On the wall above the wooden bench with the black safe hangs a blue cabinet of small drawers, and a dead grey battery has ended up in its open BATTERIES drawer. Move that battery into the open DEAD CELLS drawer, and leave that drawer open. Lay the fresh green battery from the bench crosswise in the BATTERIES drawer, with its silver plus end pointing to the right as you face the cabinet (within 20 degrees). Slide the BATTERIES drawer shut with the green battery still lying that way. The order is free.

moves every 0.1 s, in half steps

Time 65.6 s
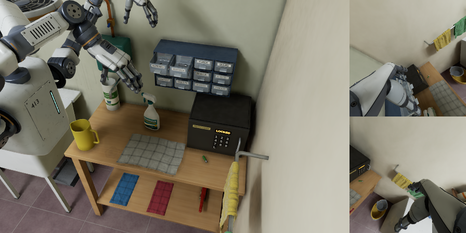C542 R466611410499600501597501477096t515488623i521606624m504606625r487607622l472604602e404573358 L469603502499600500403499523096t515512623i521394624m504394625r487393622l472396602e409607525

hold
Lm500502500
Li498500500m500519499r500511501l500502501
Li496500500m500544485r500542494l502524507
Li495500500m501555462r502564467l506554496
Lm502542456r503552448l507562468
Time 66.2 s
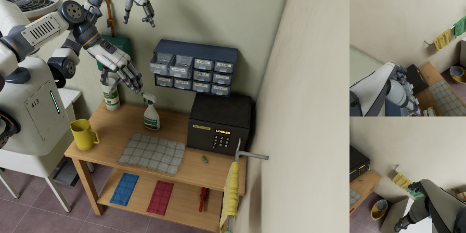C542 R466611410500600501597501477096t515488623i521606624m504606625r487607622l472604602e404573358 L469603502499600500403499523076t515512623i517395624m505447600r488449604l476436606e409607525

Li498500500m502519468r502525456l504538454
Lm501504487l502512462
Lm501501494r500500495l500500484
Lt500499500i500501500m500500495r500499495l501500494
L504508514504486501500t500489501i500511501
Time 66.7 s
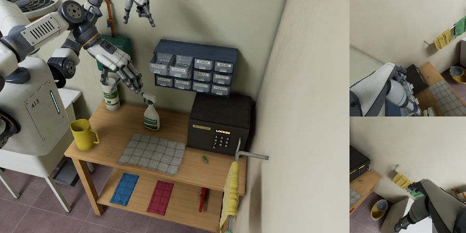C542 R466611410500600501597501477096t515488623i521606624m504606625r487607622l472604602e404573358 L469603502499600500402499522070t515511623i516396624m506456575r490460568l479461560e409607525

L510520533508462503500t500486501i500512501m500500498
L515528545509446503500t500485501i500515501
L517528550509442503500t500487500i500514500
L516526547511442504500t500487500i500513500
L515526545513440504500t500487500i500512500
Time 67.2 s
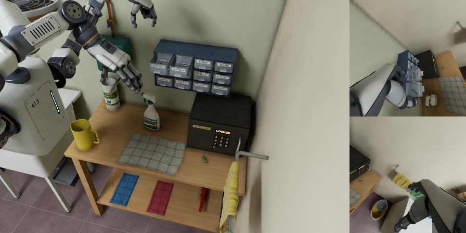C542 R466611410500600501597501477096t515488623i521606624m504606625r487607622l472604602e404573358 L473610514494599508404496472036t515489624i516419625m506456574r490460567l479461559e409608525

L515526543511442504500t500488500i500512500
L515526543511442504500t500490500i500512500
L500500500500500500500t500491500i500505500
Lt500498500i500504500
Lt500497500i499502500
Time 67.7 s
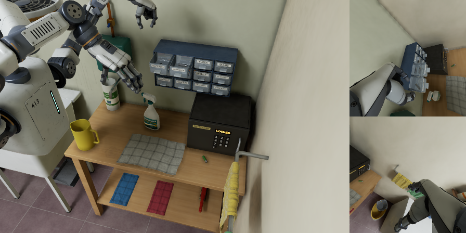C542 R466611410500600501597501477096t515488623i521606624m504606625r487607622l472604602e404573358 L474612518491599510410496456018t515477624i516431625m506456574r490460567l479461559e410607525

Lt500499500i500503500
Lt500496499i500504499m500500498r500500497l500499498
Lt500495499i500505499m500500497
L506520506502494501500t500499500i500499500m500500501r500499500l500500501
L511550516504486501500r500500502e497522509
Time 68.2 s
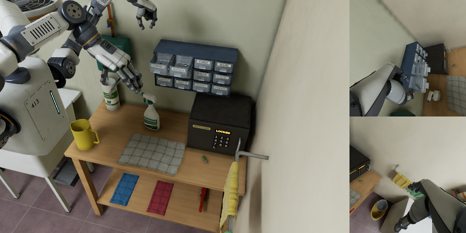C542 R466611410500600501597501477096t515488623i521606624m504606625r487607622l472604602e404573358 L475615519491599511411497454012t515473624i516434625m507457573r490460565l479461558e410607525

L520578523505478504500e494528511
L526592530505474504500e495524509
L527596532507468504500i499500500e494508504
L522588535509462505500e499486496
L517574537511458506500e512476489
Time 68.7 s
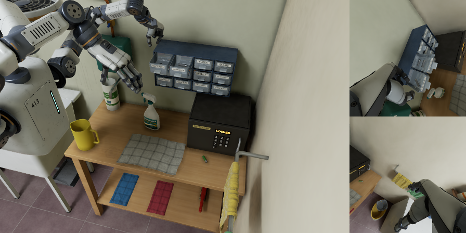C542 R466611410500600501597501477096t515488623i521606624m504606625r487607622l472604602e404573358 L480639527483598513429497430015t515474624i515432625m506457574r490460566l479461560e409610526

L515564537513454506500
L513552536513452506500
L512546535513452506500
L510538535511452506500
L508534532511452506500
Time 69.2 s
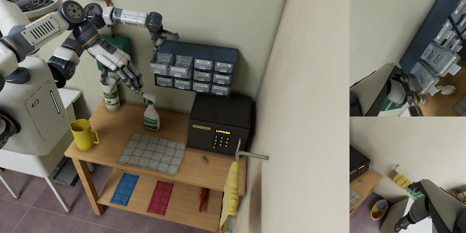C542 R466611410500600501597501477096t515488623i521606624m504606625r487607622l472604602e404573358 L483651537470595513466503406015t515474624i515432625m507457574r490460566l479461560e419604520

L506530532511454506500
L506530533510454508500
L504526533510454508500
L503522530511458506500
L503518524509466505500
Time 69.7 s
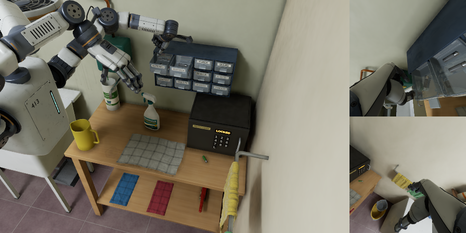C542 R466611410500600501597501477096t515488623i521606624m504606625r487607622l472604602e404573358 L483658546460591508507512401015t515474624i515432625m507457574r490460566l479461560e436604510

L502516520507472504500
L502510513506482502500
L500504506502492501500
hold
hold
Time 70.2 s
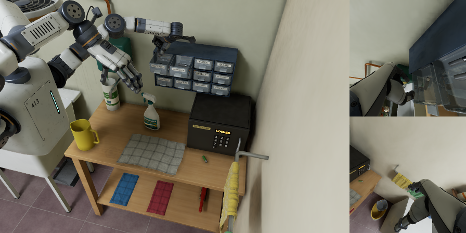C542 R466611410500600501597501477096t515488623i521606624m504606625r487607622l472604602e404573358 L483660548458590506518514403015t515474624i515432625m507457574r490460566l479461560e442608506

L499504502
L498520506498500499500
L494538511496502499500
L492548510496502499500
L493550508496502499500
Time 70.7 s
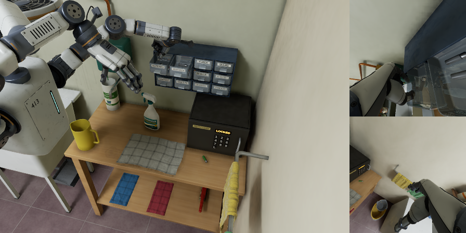C542 R466611410500600501597501477096t515488623i521606624m504606625r487607622l472604602e404573358 L482668550458591504517512402015t515474624i515432625m507457574r490460566l479461560e441611508

L496546505
L499538502
L500530500
L500524500
hold
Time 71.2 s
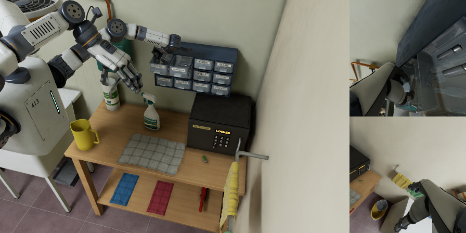C542 R466611410500600501597501477096t515488623i521606624m504606625r487607622l472604602e404573358 L482677550458591503517511402015t515474624i515432625m507457574r490460566l479461560e442614509

hold
L500500500
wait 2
L500504500
L500508500
L500512500
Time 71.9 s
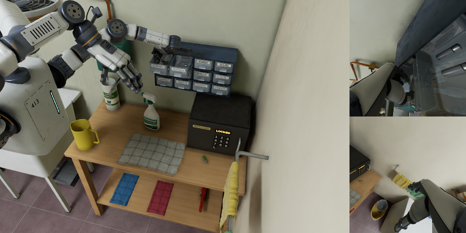C542 R466611410500600501597501477096t515488623i521606624m504606625r487607622l472604602e404573358 L482678550459591503517511402015t515474624i515432625m507457574r490460566l479461560e442615509

L502512501
L502510501
L500510500
L500512500
L500500500
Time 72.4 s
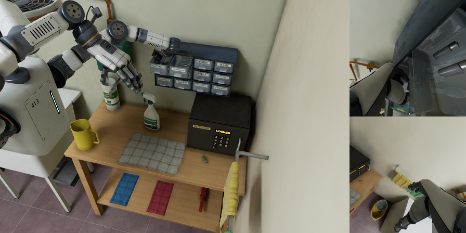C542 R465611410500600501597501477096t515488623i521606624m504606625r487607622l472604602e404573358 L482680550458591504517512402015t515474624i515431625m507457575r490460566l479461560e443616509

hold
hold
hold
hold
hold
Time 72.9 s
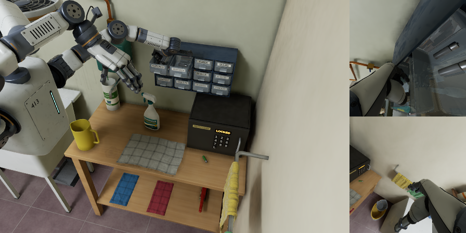C542 R466611410500600501597501477096t515488623i521606624m504606625r487607622l472604602e404573358 L482680550459591503517511402015t515474624i515432625m507457575r490460566l479461560e443616509

Lt500499500i500501500
L500502500t500495500i501505500
Li500505500
L500502500t500496500i500505500
Lt500496500i500505500
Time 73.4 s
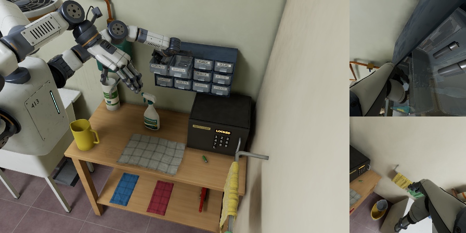C542 R466611410500600501597501477096t515488623i521606624m504606625r487607622l472604602e404573358 L482680550459591503517511402007t515469624i515437625m507457575r490460566l479461560e443616509

Lt500496500i501505500
Lt500496500i501505500
Lt500496500i501505500
Lt500498499i500503499r500500499
Lt500496498i500505498m500500497r500500497l500500498
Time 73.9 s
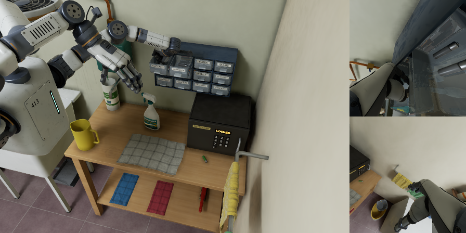C542 R466611410500600501597501477096t515488623i521606624m504606625r487607622l472604602e404573358 L482680550459591503517511402002t515467624i516441626m506457574r490460566l479461560e443616509

Ll501500497
Lt501493499i501506499m500500497r500500497
Lt501493499m500500497r500500497l501499497
L500498500m500500497
L500482500i501506498m500500497r500499498
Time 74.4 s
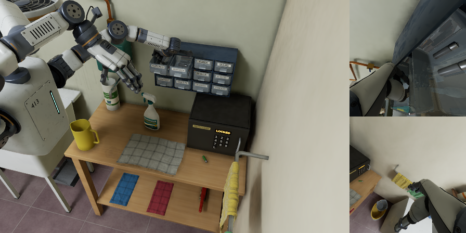C542 R466611410500600501597501477096t515488623i521606624m504606625r487607622l472604602e404573358 L482680550459591503517511402001t515466624i516442626m507456569r490460561l479460555e443616509

L500462500m500500497r500499498l500499498
L498444499t501493498
L500434500
L503432499499502502500r500499499
L505438497498508499500
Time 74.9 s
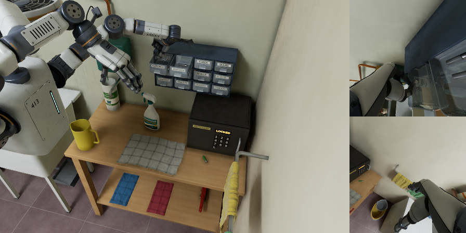C542 R466611410499600501597501477096t515488623i521606624m504606625r487607622l472604602e404573358 L482664550458591504515511402001t515466624i516443626m507456567r490459559l479459554e441610509

L518458491497526497500
L530476487493546496500
L534490486491554495500
L536498487491556495500
L537502485492556493500
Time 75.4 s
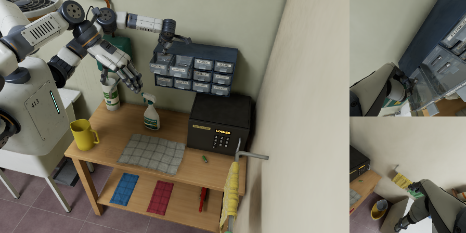C542 R466611410499600501597501477096t515488623i521606624m504606625r487607622l472604602e404573358 L491660547466593514472504404001t515466624i516443626m507456567r490459559l479459554e433605513

L537502485492558493500
L534502486490558492500
L532500485490556492500
L532500485490556492500
L533500488492556493500t502493498m500500499
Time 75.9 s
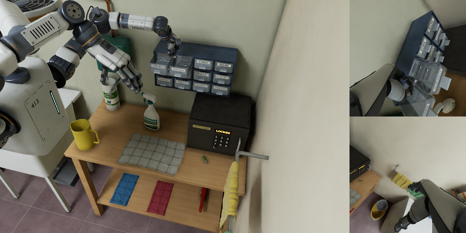C542 R466611410499600501597501477096t515488623i521606624m504606625r487607622l472604602e404573358 L501660543482596519427499431001t515466624i516443626m507456567r490459559l479459554e424609521

L536502487492556493500
L536502487492556493500
L531502489491550495500
L526500492493540496500
L516500495497524497500
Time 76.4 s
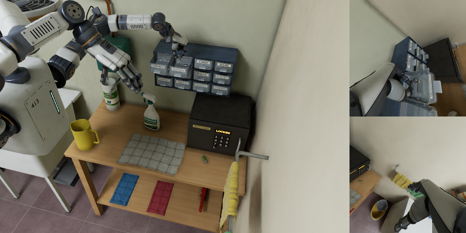C542 R466611410500600501597501477096t515488623i521606624m504606625r487607622l472604602e404573358 L510660540495598517405500469001t515465624i516443626m507456566r490459559l479459554e421615524

hold
hold
hold
L497520501504506501500
L497538501508510503500
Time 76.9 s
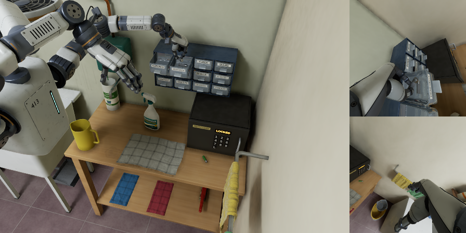C542 R466611410500600501597501477096t515488623i521606624m504606625r487607622l472604602e404573358 L510663540495598519404500474001t515465624i516443626m507456566r490459559l479459554e421616524

L499548502509512503500
L499546502510512501500
L498548499508508501500
L500546500504504501500
L500540500
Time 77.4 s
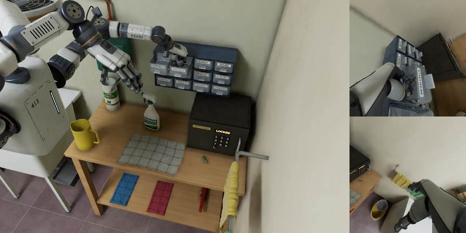C542 R466611410500600501597501477096t515488623i521606624m504606625r487607622l472604602e404573358 L509676540495597525402500481001t515465624i516443626m507456566r490459559l479459554e421620525

L500534500
L500526500
L500518500
L500508500
hold
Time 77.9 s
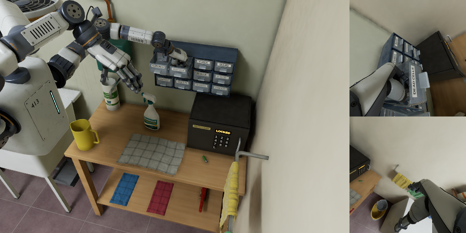C542 R466611410500600501597501477096t515488623i521606624m504606625r487607622l472604602e404573358 L509680540495597525402500481001t515465624i516443626m507456566r490459559l479459554e421621525

hold
Lt501497499i500503499
Lt501500500i500500501
Lt500502500i500498500
Lt500504500i500496500
Lt500506500i499494499m500500502r500500502l500501501
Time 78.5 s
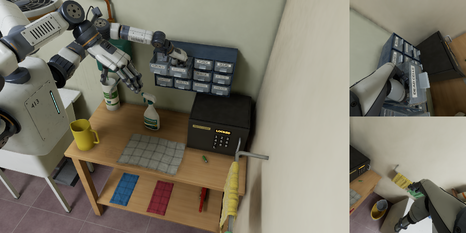C542 R466611410500600501597501477096t515488623i521606624m504606625r487607622l472604602e404573358 L509680540495597525402500481004t515468624i516441626m507456566r490459559l479459554e421621525

Lt500504500m500499503r500500503l500500502
Lt500501500m500499504r500500503l500500503
Li500499500m499499504r500500503l500500503
Lm499500502
Lm500500502r500500502l500500502
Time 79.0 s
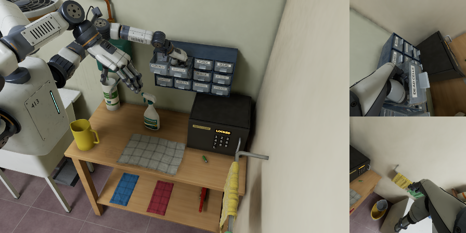C542 R466611410500600501597501477096t515488623i521606624m504606625r487607622l472604602e404573358 L509680540495597525402500481010t515471624i515435626m506455571r490459563l478460557e421621525

L500488500m500500502r500500502
L500468500l500500501
L500450500r500501501l500501501
L500440500m500501501
L495436496r500501501
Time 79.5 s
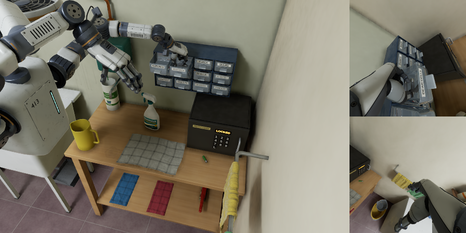C542 R466611410500600501597501477096t515488623i521606624m504606625r487607622l472604602e404573358 L509671540495597525402500481010t515471624i515435626m506456573r490459566l478460559e420620525

L484436491m500501501l501501501
L463450477
L440472459498500499500
L425490446499500497500e478646510
L420498436499500496500e481630494
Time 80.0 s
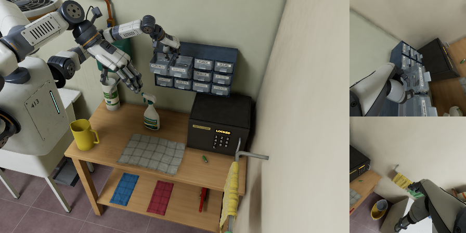C542 R465611410499600501597501477096t515488623i521606624m504606625r487607622l472604602e404573358 L498660531498597525402502482009t515471624i515435626m506457574r490460566l479461560e415638528

L430518437501498498500
L468548439499500497500
L505570445499500497500e495540490
L543574451499500497500e514504496
L562560457499500497500e532478498
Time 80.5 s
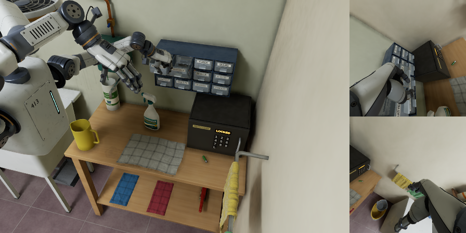C542 R465611410500600501597501477096t515488623i521606624m504606625r487607622l472604602e404573358 L494672516501597524402506481009t515471624i515435626m506457574r490460566l479461560e412652526

L562542464499500497500e542480493
L559528469e549510478
L559520467497500497500e557538462
L575518457497500495500
L588518449499500496500
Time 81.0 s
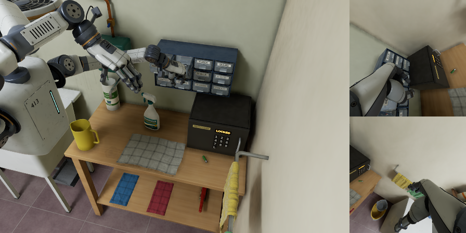C542 R465611410500600501597501477096t515488623i521606624m504606625r487607622l472604602e404573358 L511680506503597523402508481009t515471624i515435626m506457574r490460566l479461560e427656518

L592512446499500496500
L588510445499500496500
L581508451499500496500
L573508459499500496500
L564508464
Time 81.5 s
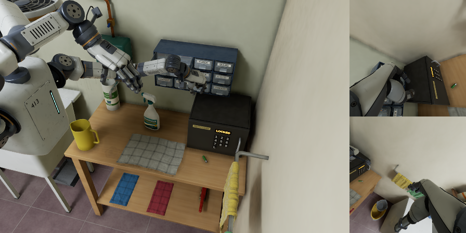C542 R466611410500600501597501477096t515488623i521606624m504606625r487607622l472604602e404573358 L534682492506597523402510481009t515471624i515435626m506457574r490460566l479461560e446659498

L557508468499500496500
L547508473
L536506480
L520504490
hold
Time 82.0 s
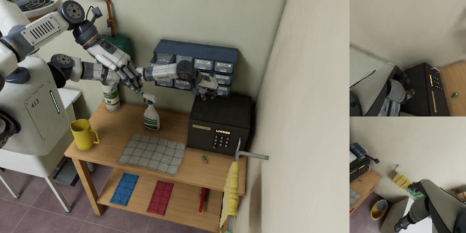C542 R466611410500600501597501477096t515488623i521606624m504606625r487607622l472604602e404573358 L545683485507597523403512481009t515471624i515435626m506457574r490460566l479461560e454655487

hold
hold
L500500500
hold
R500502500 L500502500
R500506500e500508500 L500506500e499506504
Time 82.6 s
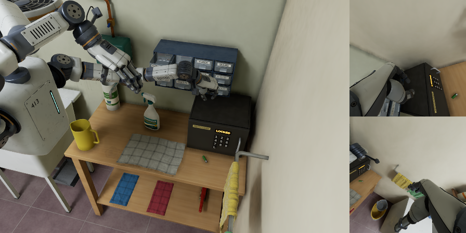C542 R466611410500600501597501477096t515488623i521606624m504606625r487607622l472604602e404573358 L545684485508597523403512481009t515471624i515435626m506457574r490460566l479461560e454656487

R500514500e500516500 L500514500e499514504
R500520500e500522500 L500520500e499522502
R500526500e500526500 L500524500e500526500
R500532500e500532500 L500532500e500534500
R500538500e500538500 L500538500e500540500
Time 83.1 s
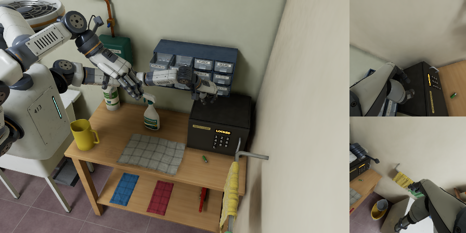C542 R466618410500600501597501477096t515488623i521606624m504606625r487607622l472604602e404579358 L545691485508597523403512481009t515471624i515435626m506457574r490460566l479461560e454662487

R500544500e500542500 L500546500e499544502
R500550500e501544498 L500550500e497546501
R500552500e501544496 L500552500e497548501
R500548500e501544498 L500548500e498546499
R500544500e500542500 L500544500e500544500
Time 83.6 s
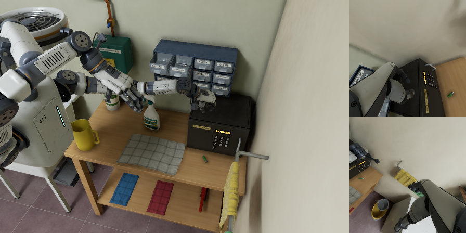C542 R466631410500600501597501477096t515488623i521606624m504606625r487607622l472604602e404591358 L545704485508597523403512481009t515471624i515435626m506457574r490460566l479461560e453674487

R500542500e500542500 L500542500e500544500
R500540500e500542500 L500542500e500542500
R500540500e500542500 L500542500e500542500
R500542500e500542500 L500542500e499542502
R500540500e500542500 L500540500e500542500
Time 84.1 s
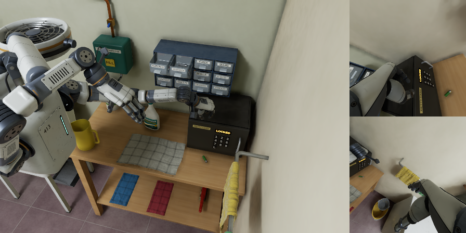C542 R466643410500600501597501477096t515488623i521606624m504606625r487607622l472604602e404603358 L545716485508597523403512481009t515471624i515435626m506457574r490460566l479461560e453686488

R500542500e500542500 L500540500e500542500
R500542500e500542500 L500540500e500542500
R500544500e500542500 L500542500e500542500
R500542500e500542500 L500542500e500542500
R500540500e500542500 L500542500e500542500
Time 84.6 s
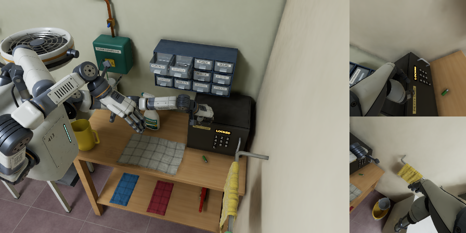C542 R466654410499600501597501477096t515488623i521606624m504606625r487607622l472604602e404614358 L545727485508597523403512481009t515471624i515435626m506457574r490460566l479461560e453697487

R500542500e500542500 L500544500e500542500
R500542500e500542500 L500542500e500542500
R500540500e500542500 L500540500e500542500
R500542500e500542500 L500542500e500542500
R500542500e500542500 L500542500e500542500
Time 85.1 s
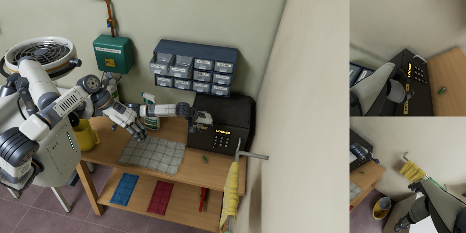C542 R466666410499600501597501477096t515488623i521606624m504606625r487607622l472604602e404625358 L545739485508597523403512481009t515471624i515435626m506457574r490460566l479461560e453708487

R500542500e500542500 L500542500e500542500
R500540500e500542500 L500540500e500542500
R500542500e500542500 L500542500e500542500
R500540500e500542500 L500540500e500542500
R500542500e500542500 L500542500e500542500
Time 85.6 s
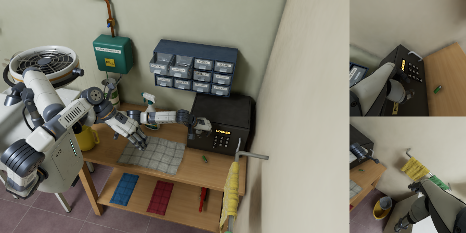C542 R466677410500600501597501477096t515488623i521606624m504606625r487607622l472604602e404637358 L545750485508597523403512481009t515471624i515435626m506457574r490460566l479461560e453720487

R500544500e500542500 L500542500e500542500
R500542500e500542500 L500540500e500542500
R500538500e500542500 L500540500e500540500
R500542500e500542500 L501544498e500542500
R500544500e500542500 L500544500e500542500
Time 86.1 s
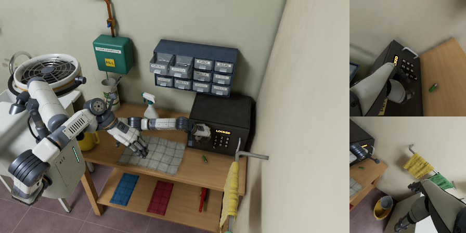C542 R466688410499600501597501477096t515488623i521606624m504606625r487607622l472604602e404648358 L545761485508597523403512481009t515471624i515435626m506457574r490460566l479461560e453731487

R500544500e500542500 L500544500e499544502
R500542500e500542500 L500540500e500542500
R500540500e500542500 L500540500e500542500
R500540500e500542500 L500540500e500542500
R500542500e500542500 L500542500e500542500
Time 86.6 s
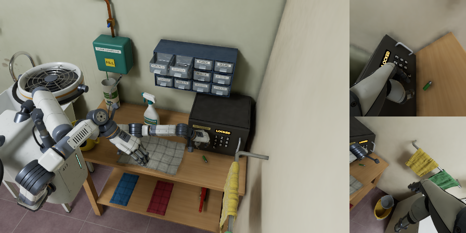C542 R466700410500600501597501477096t515488623i521606624m504606625r487607622l472604602e404660358 L545773485508597523403512481009t515471624i515435626m506457574r490460566l479461560e453743487

R500542500e500542500 L500542500e500542500
R500540500e500542500 L500540500e500542500
R500536500e497540501 L500536500e500540500
R500528500e497538503 L500528500e502534501
R500520500e499528502 L500520500e502526501
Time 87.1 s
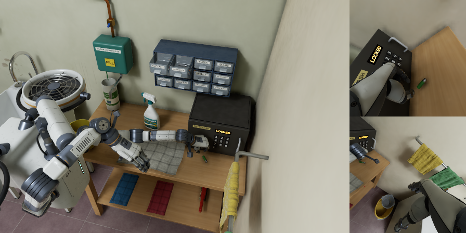C542 R466709410500600501597501477096t515488623i521606624m504606625r487607622l472604602e404671358 L545782485508597523403512481009t515471624i515435626m506457574r490460566l479461560e454753487

R500514500e500516500 L500514500e500516500
R500510500e500506500 L500508500
hold
hold
R500500500
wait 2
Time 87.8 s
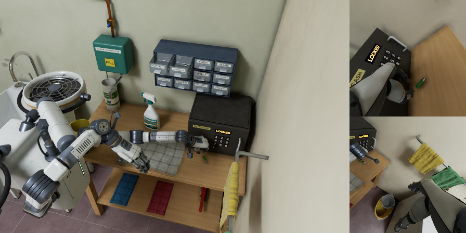C542 R466710410500600501597501477096t515488623i521606624m504606625r487607622l472604602e404673359 L545783485508597523403512481009t515471624i515435626m506457574r490460566l479461560e454755487

L516520501494496500500t500507500i500494500
L528538503489492501500
L529544501489490501500
L523540501492492499500
L514534502494496498500
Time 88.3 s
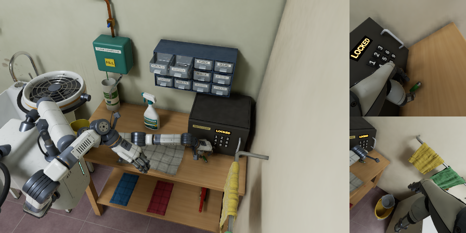C542 R466710410500600501597501477096t515488623i521606624m504606625r487607622l472604602e404673359 L551792485506599515404510474019t515477624i516430626m506457574r490460566l479461560e457753481

L506526502
L502516501
L500506500500498500500
hold
L500500500500500500500
hold
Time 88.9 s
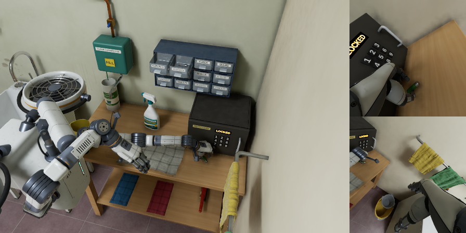C542 R466710410500600501597501477096t515488623i521606624m504606625r487607622l472604602e404673359 L551795485506599515404510473019t515477624i516430626m506457574r490460566l479461560e457753480

L500504500
L500508500
L500512500
L500512500
L500512500
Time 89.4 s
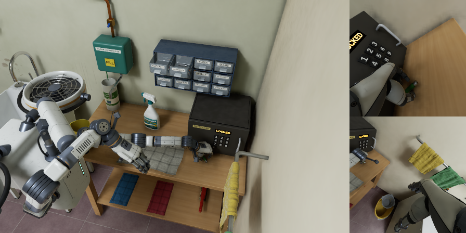C542 R466710410500600501597501477096t515488623i521606624m504606625r487607622l472604602e404673359 L551797486506599515404510473019t515477624i516430626m506457574r490460566l479461560e457753479

L500512500
L500512500
L500500500
hold
hold
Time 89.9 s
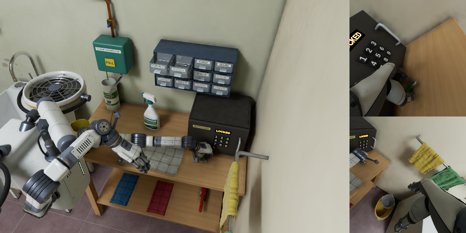C542 R466710410500600501597501477096t515488623i521606624m504606625r487607622l472604602e404673358 L551798486506599514404510473019t515477624i516430626m506457574r490460566l479461560e457753479

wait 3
L500502500t500494500i499505500
hold
L500504500i500506500
Lt500495500i500506500
Li500506500
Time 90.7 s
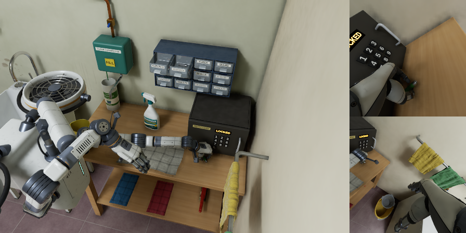C542 R466710410500600501597501477096t515488623i521606624m504606625r487607622l472604602e404673359 L551798485506599515404510473011t515472624i515436626m506457574r490460566l479461560e457753479

Lt500495500i500506500
Lt501495500i501506500
Lt501495500i501506500
Lt501495500i501507500
Lt501496499i501505499l500500499
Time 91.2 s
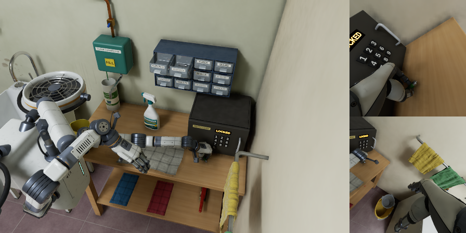C542 R466710410500600501597501477096t515488623i521606624m504606625r487607622l472604602e404673358 L551798485506599515404510473003t515468625i516442627m506457574r490460566l479461560e457753479

Lt501494498i501507497m500500497r500500497l500500498
Ll501500497
Lm500500497r500500497
L500502500m500500497r500500497l501500497
hold
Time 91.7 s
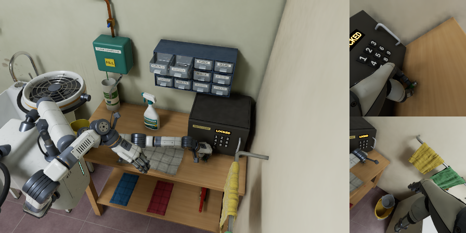C542 R466710410500600501597501477096t515488623i521606624m504606625r487607622l472604602e404673358 L551798486506599515404510473002t515467624i516443626m506457570r491460563l479461557e457753479

R500496500 L500498500m500500497r500500497
R500490500e500490500 L500492500m500500497r499499498l500499499e500490500
R500484500e500482500 L502484501e500482500
R500478500e500474500 L500476500e500474500
R500472500e500470500 L500470500r500499499l500499499e500470500
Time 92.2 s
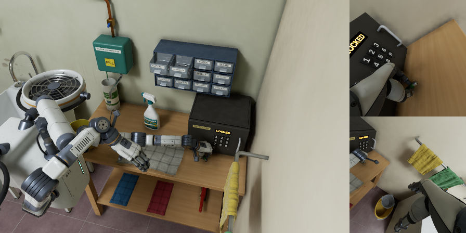C542 R466707410499600501597501477096t515488623i521606624m504606625r487607622l472604602e404670359 L551795485506599515404510473002t515467624i516443626m506456567r490459560l479460555e457750479

R500464500e500464500 L500464500e500464500
R500460500e500460500 L500458500e500460500
R500454500e500458500 L500452500e500456500
R500448500e501456503 L500448500e499454502
R500448500e499456502 L500448500e499454502
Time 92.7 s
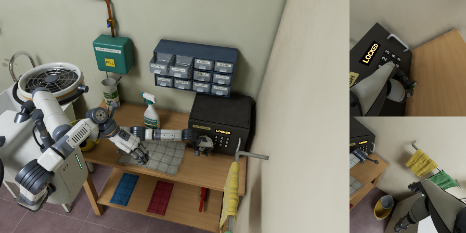C542 R466695410500600501597501477096t515488623i521606624m504606625r487607622l472604602e404659359 L551783485506599515404510473002t515467624i516443626m506456567r490459559l479459554e457739479

R500456500e499456502 L500456500e500456500
R500458500e500458500 L499458502e500458500
R500458500e500458500 L500458500e500458500
R500458500e500458500 L500458500e500458500
R500458500e500458500 L500458500e500458500
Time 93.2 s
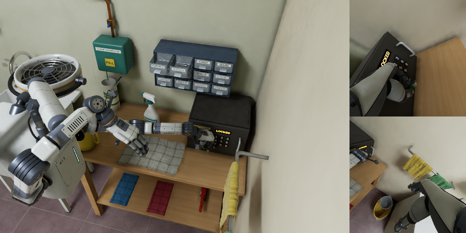C542 R466683410500600501597501477096t515488623i521606624m504606625r487607622l472604602e404647359 L551771486506599515404510473002t515467624i516443626m506456567r490459559l479459554e457727479

R500460500e500458500 L500460500e500458500
R500458500e500458500 L500458500e500458500
R500460500e500460500 L500460500e500458500
R500462500e500460500 L500460500e500460500
R500460500e500460500 L500458500e500460500
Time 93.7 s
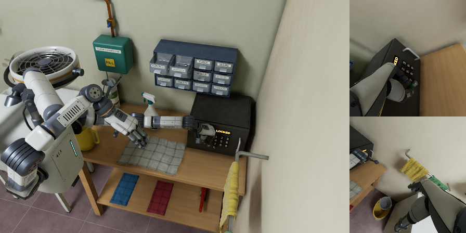C542 R466672410500600501597501477096t515488623i521606624m504606625r487607622l472604602e404636359 L551760486506599515404510473002t515467624i516443626m506456567r490459559l479459554e457716479

R500458500e500460500 L500458500e500460500
R500458500e500460500 L500460500e500460500
R500460500e500460500 L500460500e500460500
R500462500e500460500 L500462500e500460500
R500462500e500460500 L500462500e500460500
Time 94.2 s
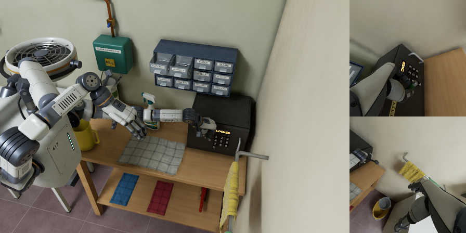C542 R466661410500600501597501477096t515488623i521606624m504606625r487607622l472604602e404625359 L551749485506599515404510473002t515467624i516443626m506456567r490459559l479459554e457705479

R500460500e500460500 L500460500e500460500
R500460500e500460500 L500460500e500460500
R500462500e500460500 L500460500e500460500
R500462500e501460498 L500462500e501460498
R500458500e500458500 L500458500e500458500
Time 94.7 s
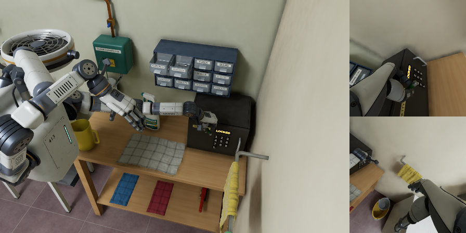C542 R466650410500600501597501477096t515488623i521606624m504606625r487607622l472604602e404614359 L551738486506599515404510473002t515467624i516443626m506456567r490459559l479459554e457694479

R500458500e500458500 L500460500e500460500
R500458500e500458500 L500458500e500458500
R500458500e500458500 L500458500e500458500
R500460500e500458500 L500460500e500458500
R500458500e500458500 L500456500e500458500
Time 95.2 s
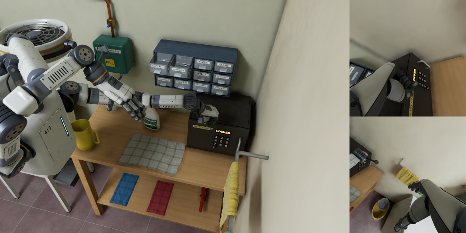C542 R466639410499600501597501477096t515488623i521606624m504606625r487607622l472604602e404603359 L551727486506599515404510473002t515467624i516443626m506456567r490459559l479459554e457683479

R500458500e500458500 L500458500e500458500
R500460500e500458500 L500460500e500460500
R500460500e500460500 L500460500e500460500
R500458500e500460500 L500460500e500460500
R500460500e500460500 L500460500e500460500
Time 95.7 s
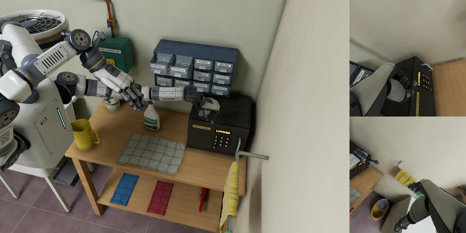C542 R466628410500600501597501477096t515488623i521606624m504606625r487607622l472604602e404592359 L551715486506599515404510473002t515467624i516443626m506456567r490459559l479459554e457672479

R500460500e500460500 L500460500e500460500
R500462500e501460498 L500462500e500460500
R500462500e501460498 L500460500e500460500
R500462500e501460498 L500462500e500460500
R500466500e501460498 L500468500e501462498
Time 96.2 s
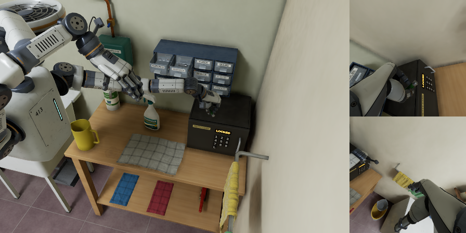C542 R466617410500600501597501477096t515488623i521606624m504606625r487607622l472604602e404581359 L551705486506599515404510473002t515467624i516443626m506456567r490459559l479459554e457661479

R500474500e501464498 L500474500e499466497
R500482500e501476498 L500480500e500476500
R500488500e500486500 L500488500e500488500
hold
hold
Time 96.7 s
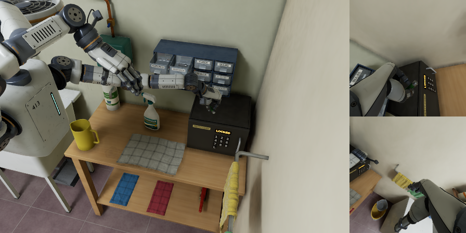C542 R466613410499600501597501477096t515488623i521606624m504606625r487607622l472604602e404575358 L551701486506599514404510473002t515467624i516443626m506456567r490459559l479459554e457656479

hold
hold
L485476512499492496500
L468452527501484490500
L452434543502478486500
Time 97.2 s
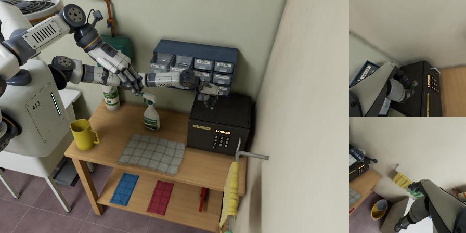C542 R466613410499600501597501477096t515488623i521606624m504606625r487607622l472604602e404575358 L547694489510598516407515466002t515467624i516443626m506456567r490459559l479459554e454659485

L444424549501474485500
L441418550501472484500
L441416550501470484500
L441418552501470484500
L438420553501470485500
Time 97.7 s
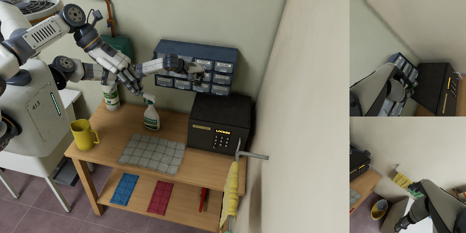C542 R466613410499600501597501477096t515488623i521606624m504606625r487607622l472604602e404575358 L532673503521596521422529444002t515467624i516443626m506456567r490459559l479459554e445662500

L434426558502468488500
L431436564501468492500e475478542
L429450569497468495500
L425462574496466499500
L422478577494468504500
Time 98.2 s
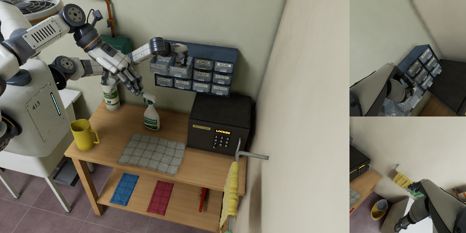C542 R466613410499600501597501477096t515488623i521606624m504606625r487607622l472604602e404575358 L513659521520595526444532424002t515467625i516443626m506456567r490459559l479459554e437658511

L424490578493470508500
L427500575492470510500
L433504570494472511500
L440506562495478509500
L446504554495480509500
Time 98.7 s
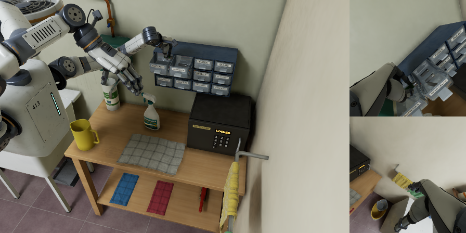C542 R466613410499600501597501477096t515488623i521606624m504606625r487607622l472604602e404575358 L495659540506597523462523411002t515467625i516443626m506456567r490459559l479459554e427655520

L453504548496482507500
L462504540496484507500e476488515
L470502532498488506500
L477502524499492504500
L487502513
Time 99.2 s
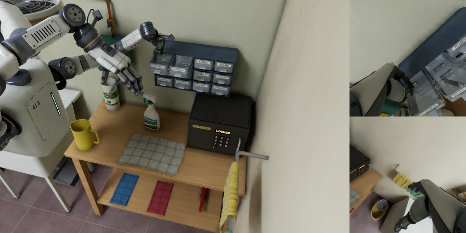C542 R466613410500600501597501477096t515488623i521606624m504606625r487607622l472604602e404575358 L486660549499598520471519406002t515467625i516443626m506456567r490459559l479459554e421653523

L494500504499498502500
L500500500
hold
hold
L500518500497500503500
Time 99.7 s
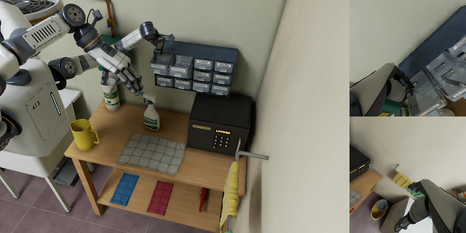C542 R466613410499600501597501477096t515488623i521606624m504606625r487607622l472604602e404575358 L485660549498598520472519406002t515467625i516443626m506456567r490459559l479459554e421653523

L500538500491500508500
L501548503488500511500
L501548503490500511500
L502548501491500510500t502493498i501505498
L502546501491500510500
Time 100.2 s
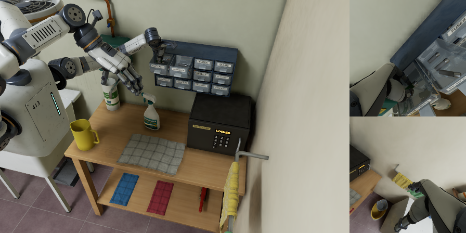C542 R466613410500600501597501477096t515488623i521606624m504606625r487607622l472604602e404575358 L485673549489599510471507405002t515467624i516443626m506456567r490459559l479459554e422656522

L501542503493500508500
L501536503494500506500
L500528500496500505500
L500518500497500503500
L500508500
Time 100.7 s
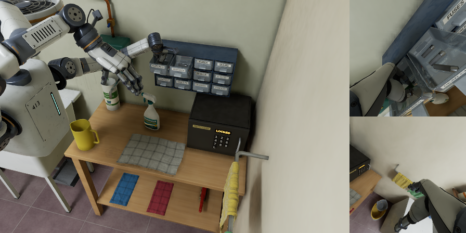C542 R466613410500600501597501477096t515488623i521606624m504606625r487607622l472604602e404575358 L485681550484599506471501404002t515467624i516443625m506456567r490459559l479459554e422659520

L500502500
hold
hold
Lt500497499i500503499
Lt501500500i500500501
Lt500502500i500498500
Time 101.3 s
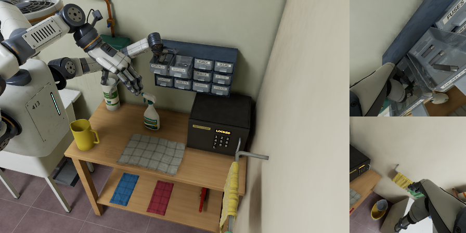C542 R466613410500600501597501477096t515488623i521606624m504606625r487607622l472604602e404575358 L485681549484599506471501404003t515467624i516442626m506456567r490459559l479459554e422659520

Lt500504500i500496500
Lt500504500i500496499
hold
Li499497500
hold
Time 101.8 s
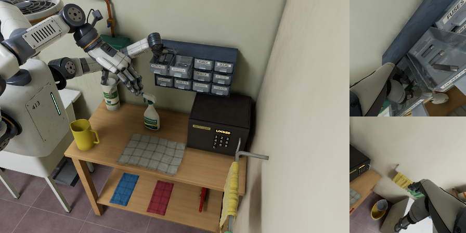C542 R466613410500600501597501477096t515488623i521606624m504606625r487607622l472604602e404575358 L485681549484599506471501404008t515471624i516438625m506456566r490459559l479459554e422659520

Lt501502500
hold
L500490500501502496500
L498470499502506486500
L496448499504508476500t500499500i500498500m500500502r500500502l500500502
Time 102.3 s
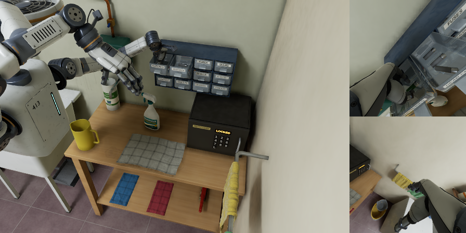C542 R466613410499600501597501477096t515488623i521606624m504606625r487607622l472604602e404575358 L485677549491599507468504405010t516473624i515437625m506456566r490459559l479459554e421659521

L494434498504510470500t499498500r500502503
L492432491506510464500m500500502r500502503
L490440478509508461500m500500502r500501503l500500502
L488460458509504461500m500500502
L484484440508500463500m500500502r500500502l500500502
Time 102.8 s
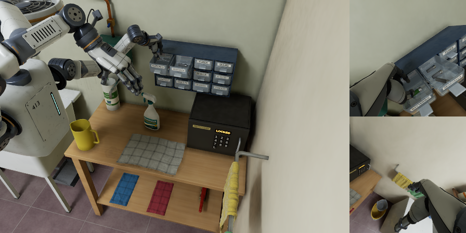C542 R466613410499600501597501477096t515488623i521606624m504606625r487607622l472604602e404575358 L484662543526596513466522408009t515471624i515435625m506457570r490460564l478460557e415666520

L482498427506496462500m500500502r500500502e470560469
L483502423506496462500m500500502e468556468
L485508425507496465500m500500502r500499501l500501501e467554466
L484518427507496466500m500500502r500499501l501501502e461552460
L488534441504496474500m500500502l500501501e454546462
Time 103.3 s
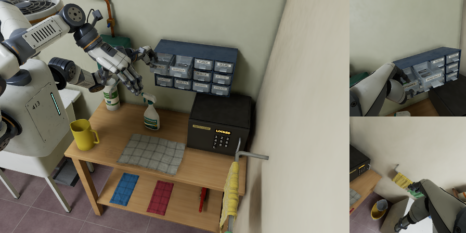C542 R466613410499600501597501477096t515488623i521606624m504606625r487607622l472604602e404575359 L480664524555581521480537409009t515471624i515435625m507457573r490460566l479461559e405682510

L494556462501498485500m500500502l501501501e446538465
L496568480499500496500
L497568489
L500562494
L500552500
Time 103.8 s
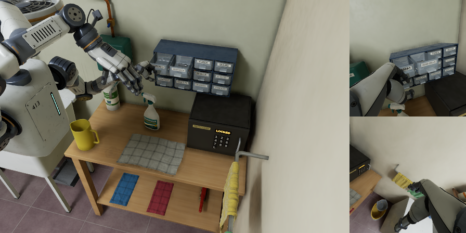C542 R466613410499600501597501477096t515488623i521606624m504606625r487607622l472604602e404575358 L479680519558578521482538409009t515471624i515435625m507457574r490460566l479461560e392690502

L502542507
L503532511e479500499
L501520511
hold
hold
L500500500
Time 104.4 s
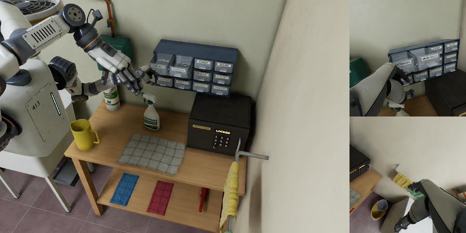C542 R466613409500600501597501477096t515488623i521606624m504606625r487607622l472604602e404575358 L480686521558579521482537409009t515471624i515435625m507457574r490460566l479461560e387690501

hold
L503500505
L503500509
L504498514
L504500518
L505500523
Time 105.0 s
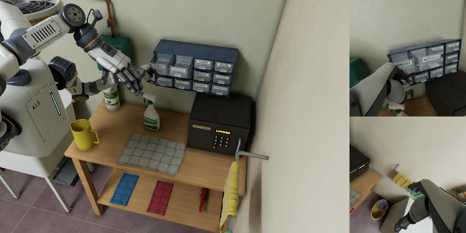C542 R466613410500600501597501477096t515488623i521606624m504606625r487607622l472604602e404575359 L480686524558579521482537409009t515471624i515435625m507457574r490460566l479461560e388690501

L506500527
L507500530
L508500532
L508500532
L506500532e499490515
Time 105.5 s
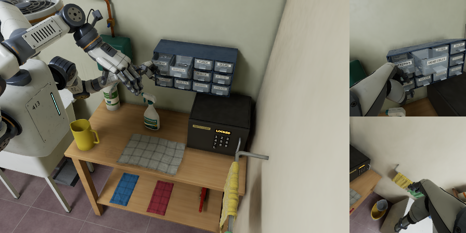C542 R466613410500600501597501477096t515488623i521606624m504606625r487607622l472604602e404575358 L482686532558579521482537409009t515471624i515435625m507457574r490460566l479461560e388688503

L505500529
L506498527
L506498525
L505500525
L505500523
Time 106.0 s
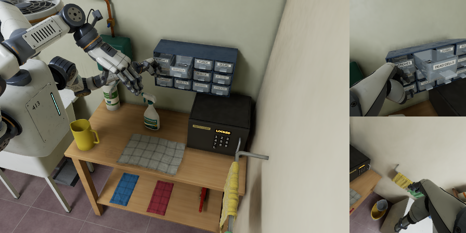C542 R466613410500600501597501477096t515488623i521606624m504606625r487607622l472604602e404575359 L484686539558579521482537409009t515471624i515435625m507457574r490460566l479461560e389686506

L506500521
L504500518
L503500516
L503500516
L504500514
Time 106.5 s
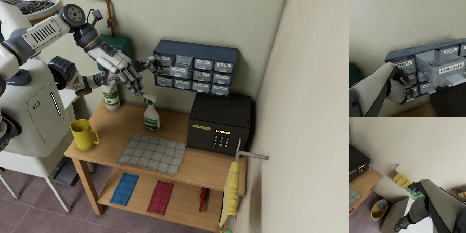C542 R466613410500600501597501477096t515488623i521606624m504606625r487607622l472604602e404575359 L485686544558579521482537409009t515471624i515435625m507457574r490460566l479461560e390685507

L502500513
L503500511e497492508
L502500507
L501500503
hold
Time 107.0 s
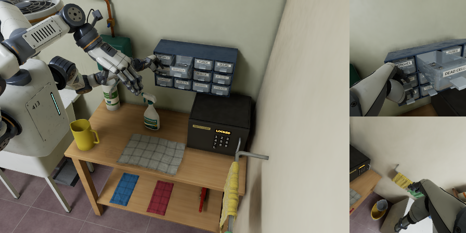C542 R466613410500600501597501477096t515488623i521606624m504606625r487607622l472604602e404575358 L486686547558579521482537409009t515471624i515435625m507457574r490460566l479461560e390684509

hold
hold
hold
hold
hold
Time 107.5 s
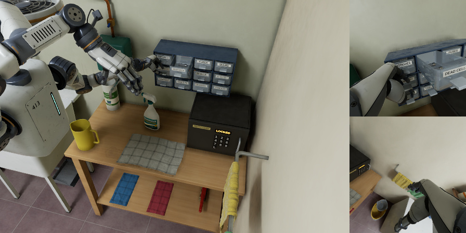C542 R466613410499600501597501477096t515488623i521606624m504606625r487607622l472604602e404575358 L486686547558579521482538409009t515471624i515435625m507457574r490460566l479461560e390684509

hold
hold
hold
hold
hold
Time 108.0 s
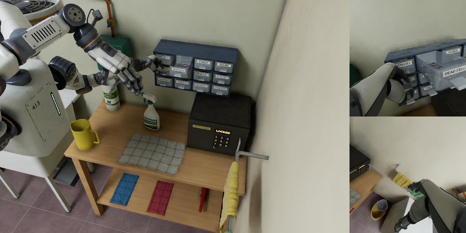C542 R466613410500600501597501477096t515488623i521606624m504606625r487607622l472604602e404575358 L486686547558579521482537409009t515471624i515435625m507457574r490460566l479461560e390684509

hold
hold
hold
L501500503
L502500507
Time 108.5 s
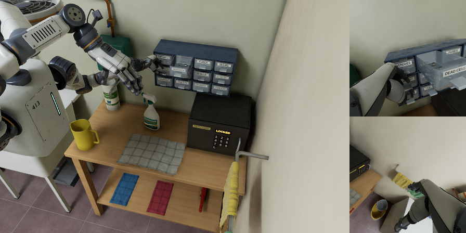C542 R466613410500600501597501477096t515488623i521606624m504606625r487607622l472604602e404575358 L486686547558579521482537409009t515471624i515435625m507457574r490460566l479461560e390684509

L501500509
L501500509
L501500509
L502500507
L503500509
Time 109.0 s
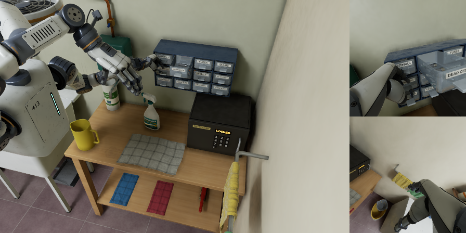C542 R465613409500600501597501477096t515488623i521606624m504606625r487607622l472604602e404575358 L486686548558579521482538409008t515471624i516437625m507457574r490460566l479461560e390684509

L501502503i499499500m499499501
hold
Li499498500m499498501
L502500501
Li499497501m500498502
hold
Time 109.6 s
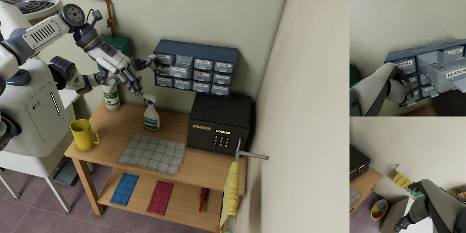C542 R466613409500600501597501477096t515488623i521606624m504606625r487607622l472604602e404575358 L486686548558578521482538409009t515471624i515436625m506456574r490460566l479461560e390684509

Lt500503500i499495501
L499498491t500515500i499482499
L492496474i500479499
L485494455i500480499m500501500
L480490441m500501499
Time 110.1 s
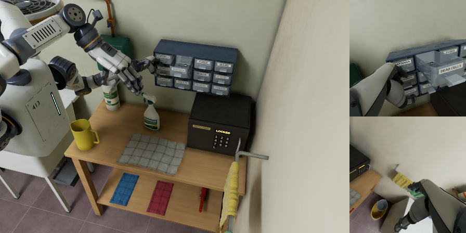C542 R466613410499600501597501477096t515488623i521606624m504606625r487607622l472604602e404575358 L484685541558578521482538409035t515485624i515414625m506456575r490460566l479461560e389686507

L479490436i500502500e485510487
L480492441i500507500
L483494450i500507500
L485496455
L489496463
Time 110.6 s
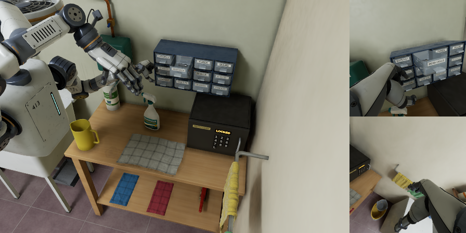C542 R466613410499600501597501477096t515488623i521606624m504606625r487607622l472604602e404575358 L479683527558578521482538409033t515486624i515420625m506456575r490460566l479461560e387688503

L491496470
L494496479
hold
hold
hold
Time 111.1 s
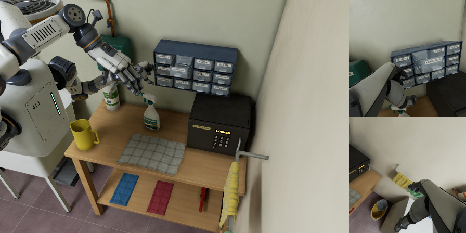C542 R466613410499600501597501477096t515488623i521606624m504606625r487607622l472604602e404575358 L478682524558579521482537409033t515486624i515420625m506456575r490460566l479461560e387689502

hold
hold
hold
hold
hold
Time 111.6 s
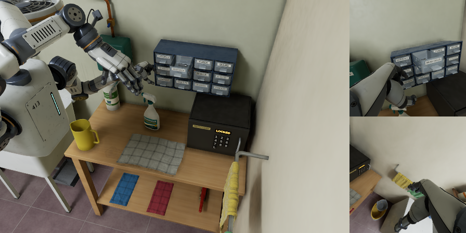C542 R466613410500600501597501477096t515488623i521606624m504606625r487607622l472604602e404575358 L478682524558579521482537409033t515486624i515420625m506456575r490460566l479461560e387689502

done
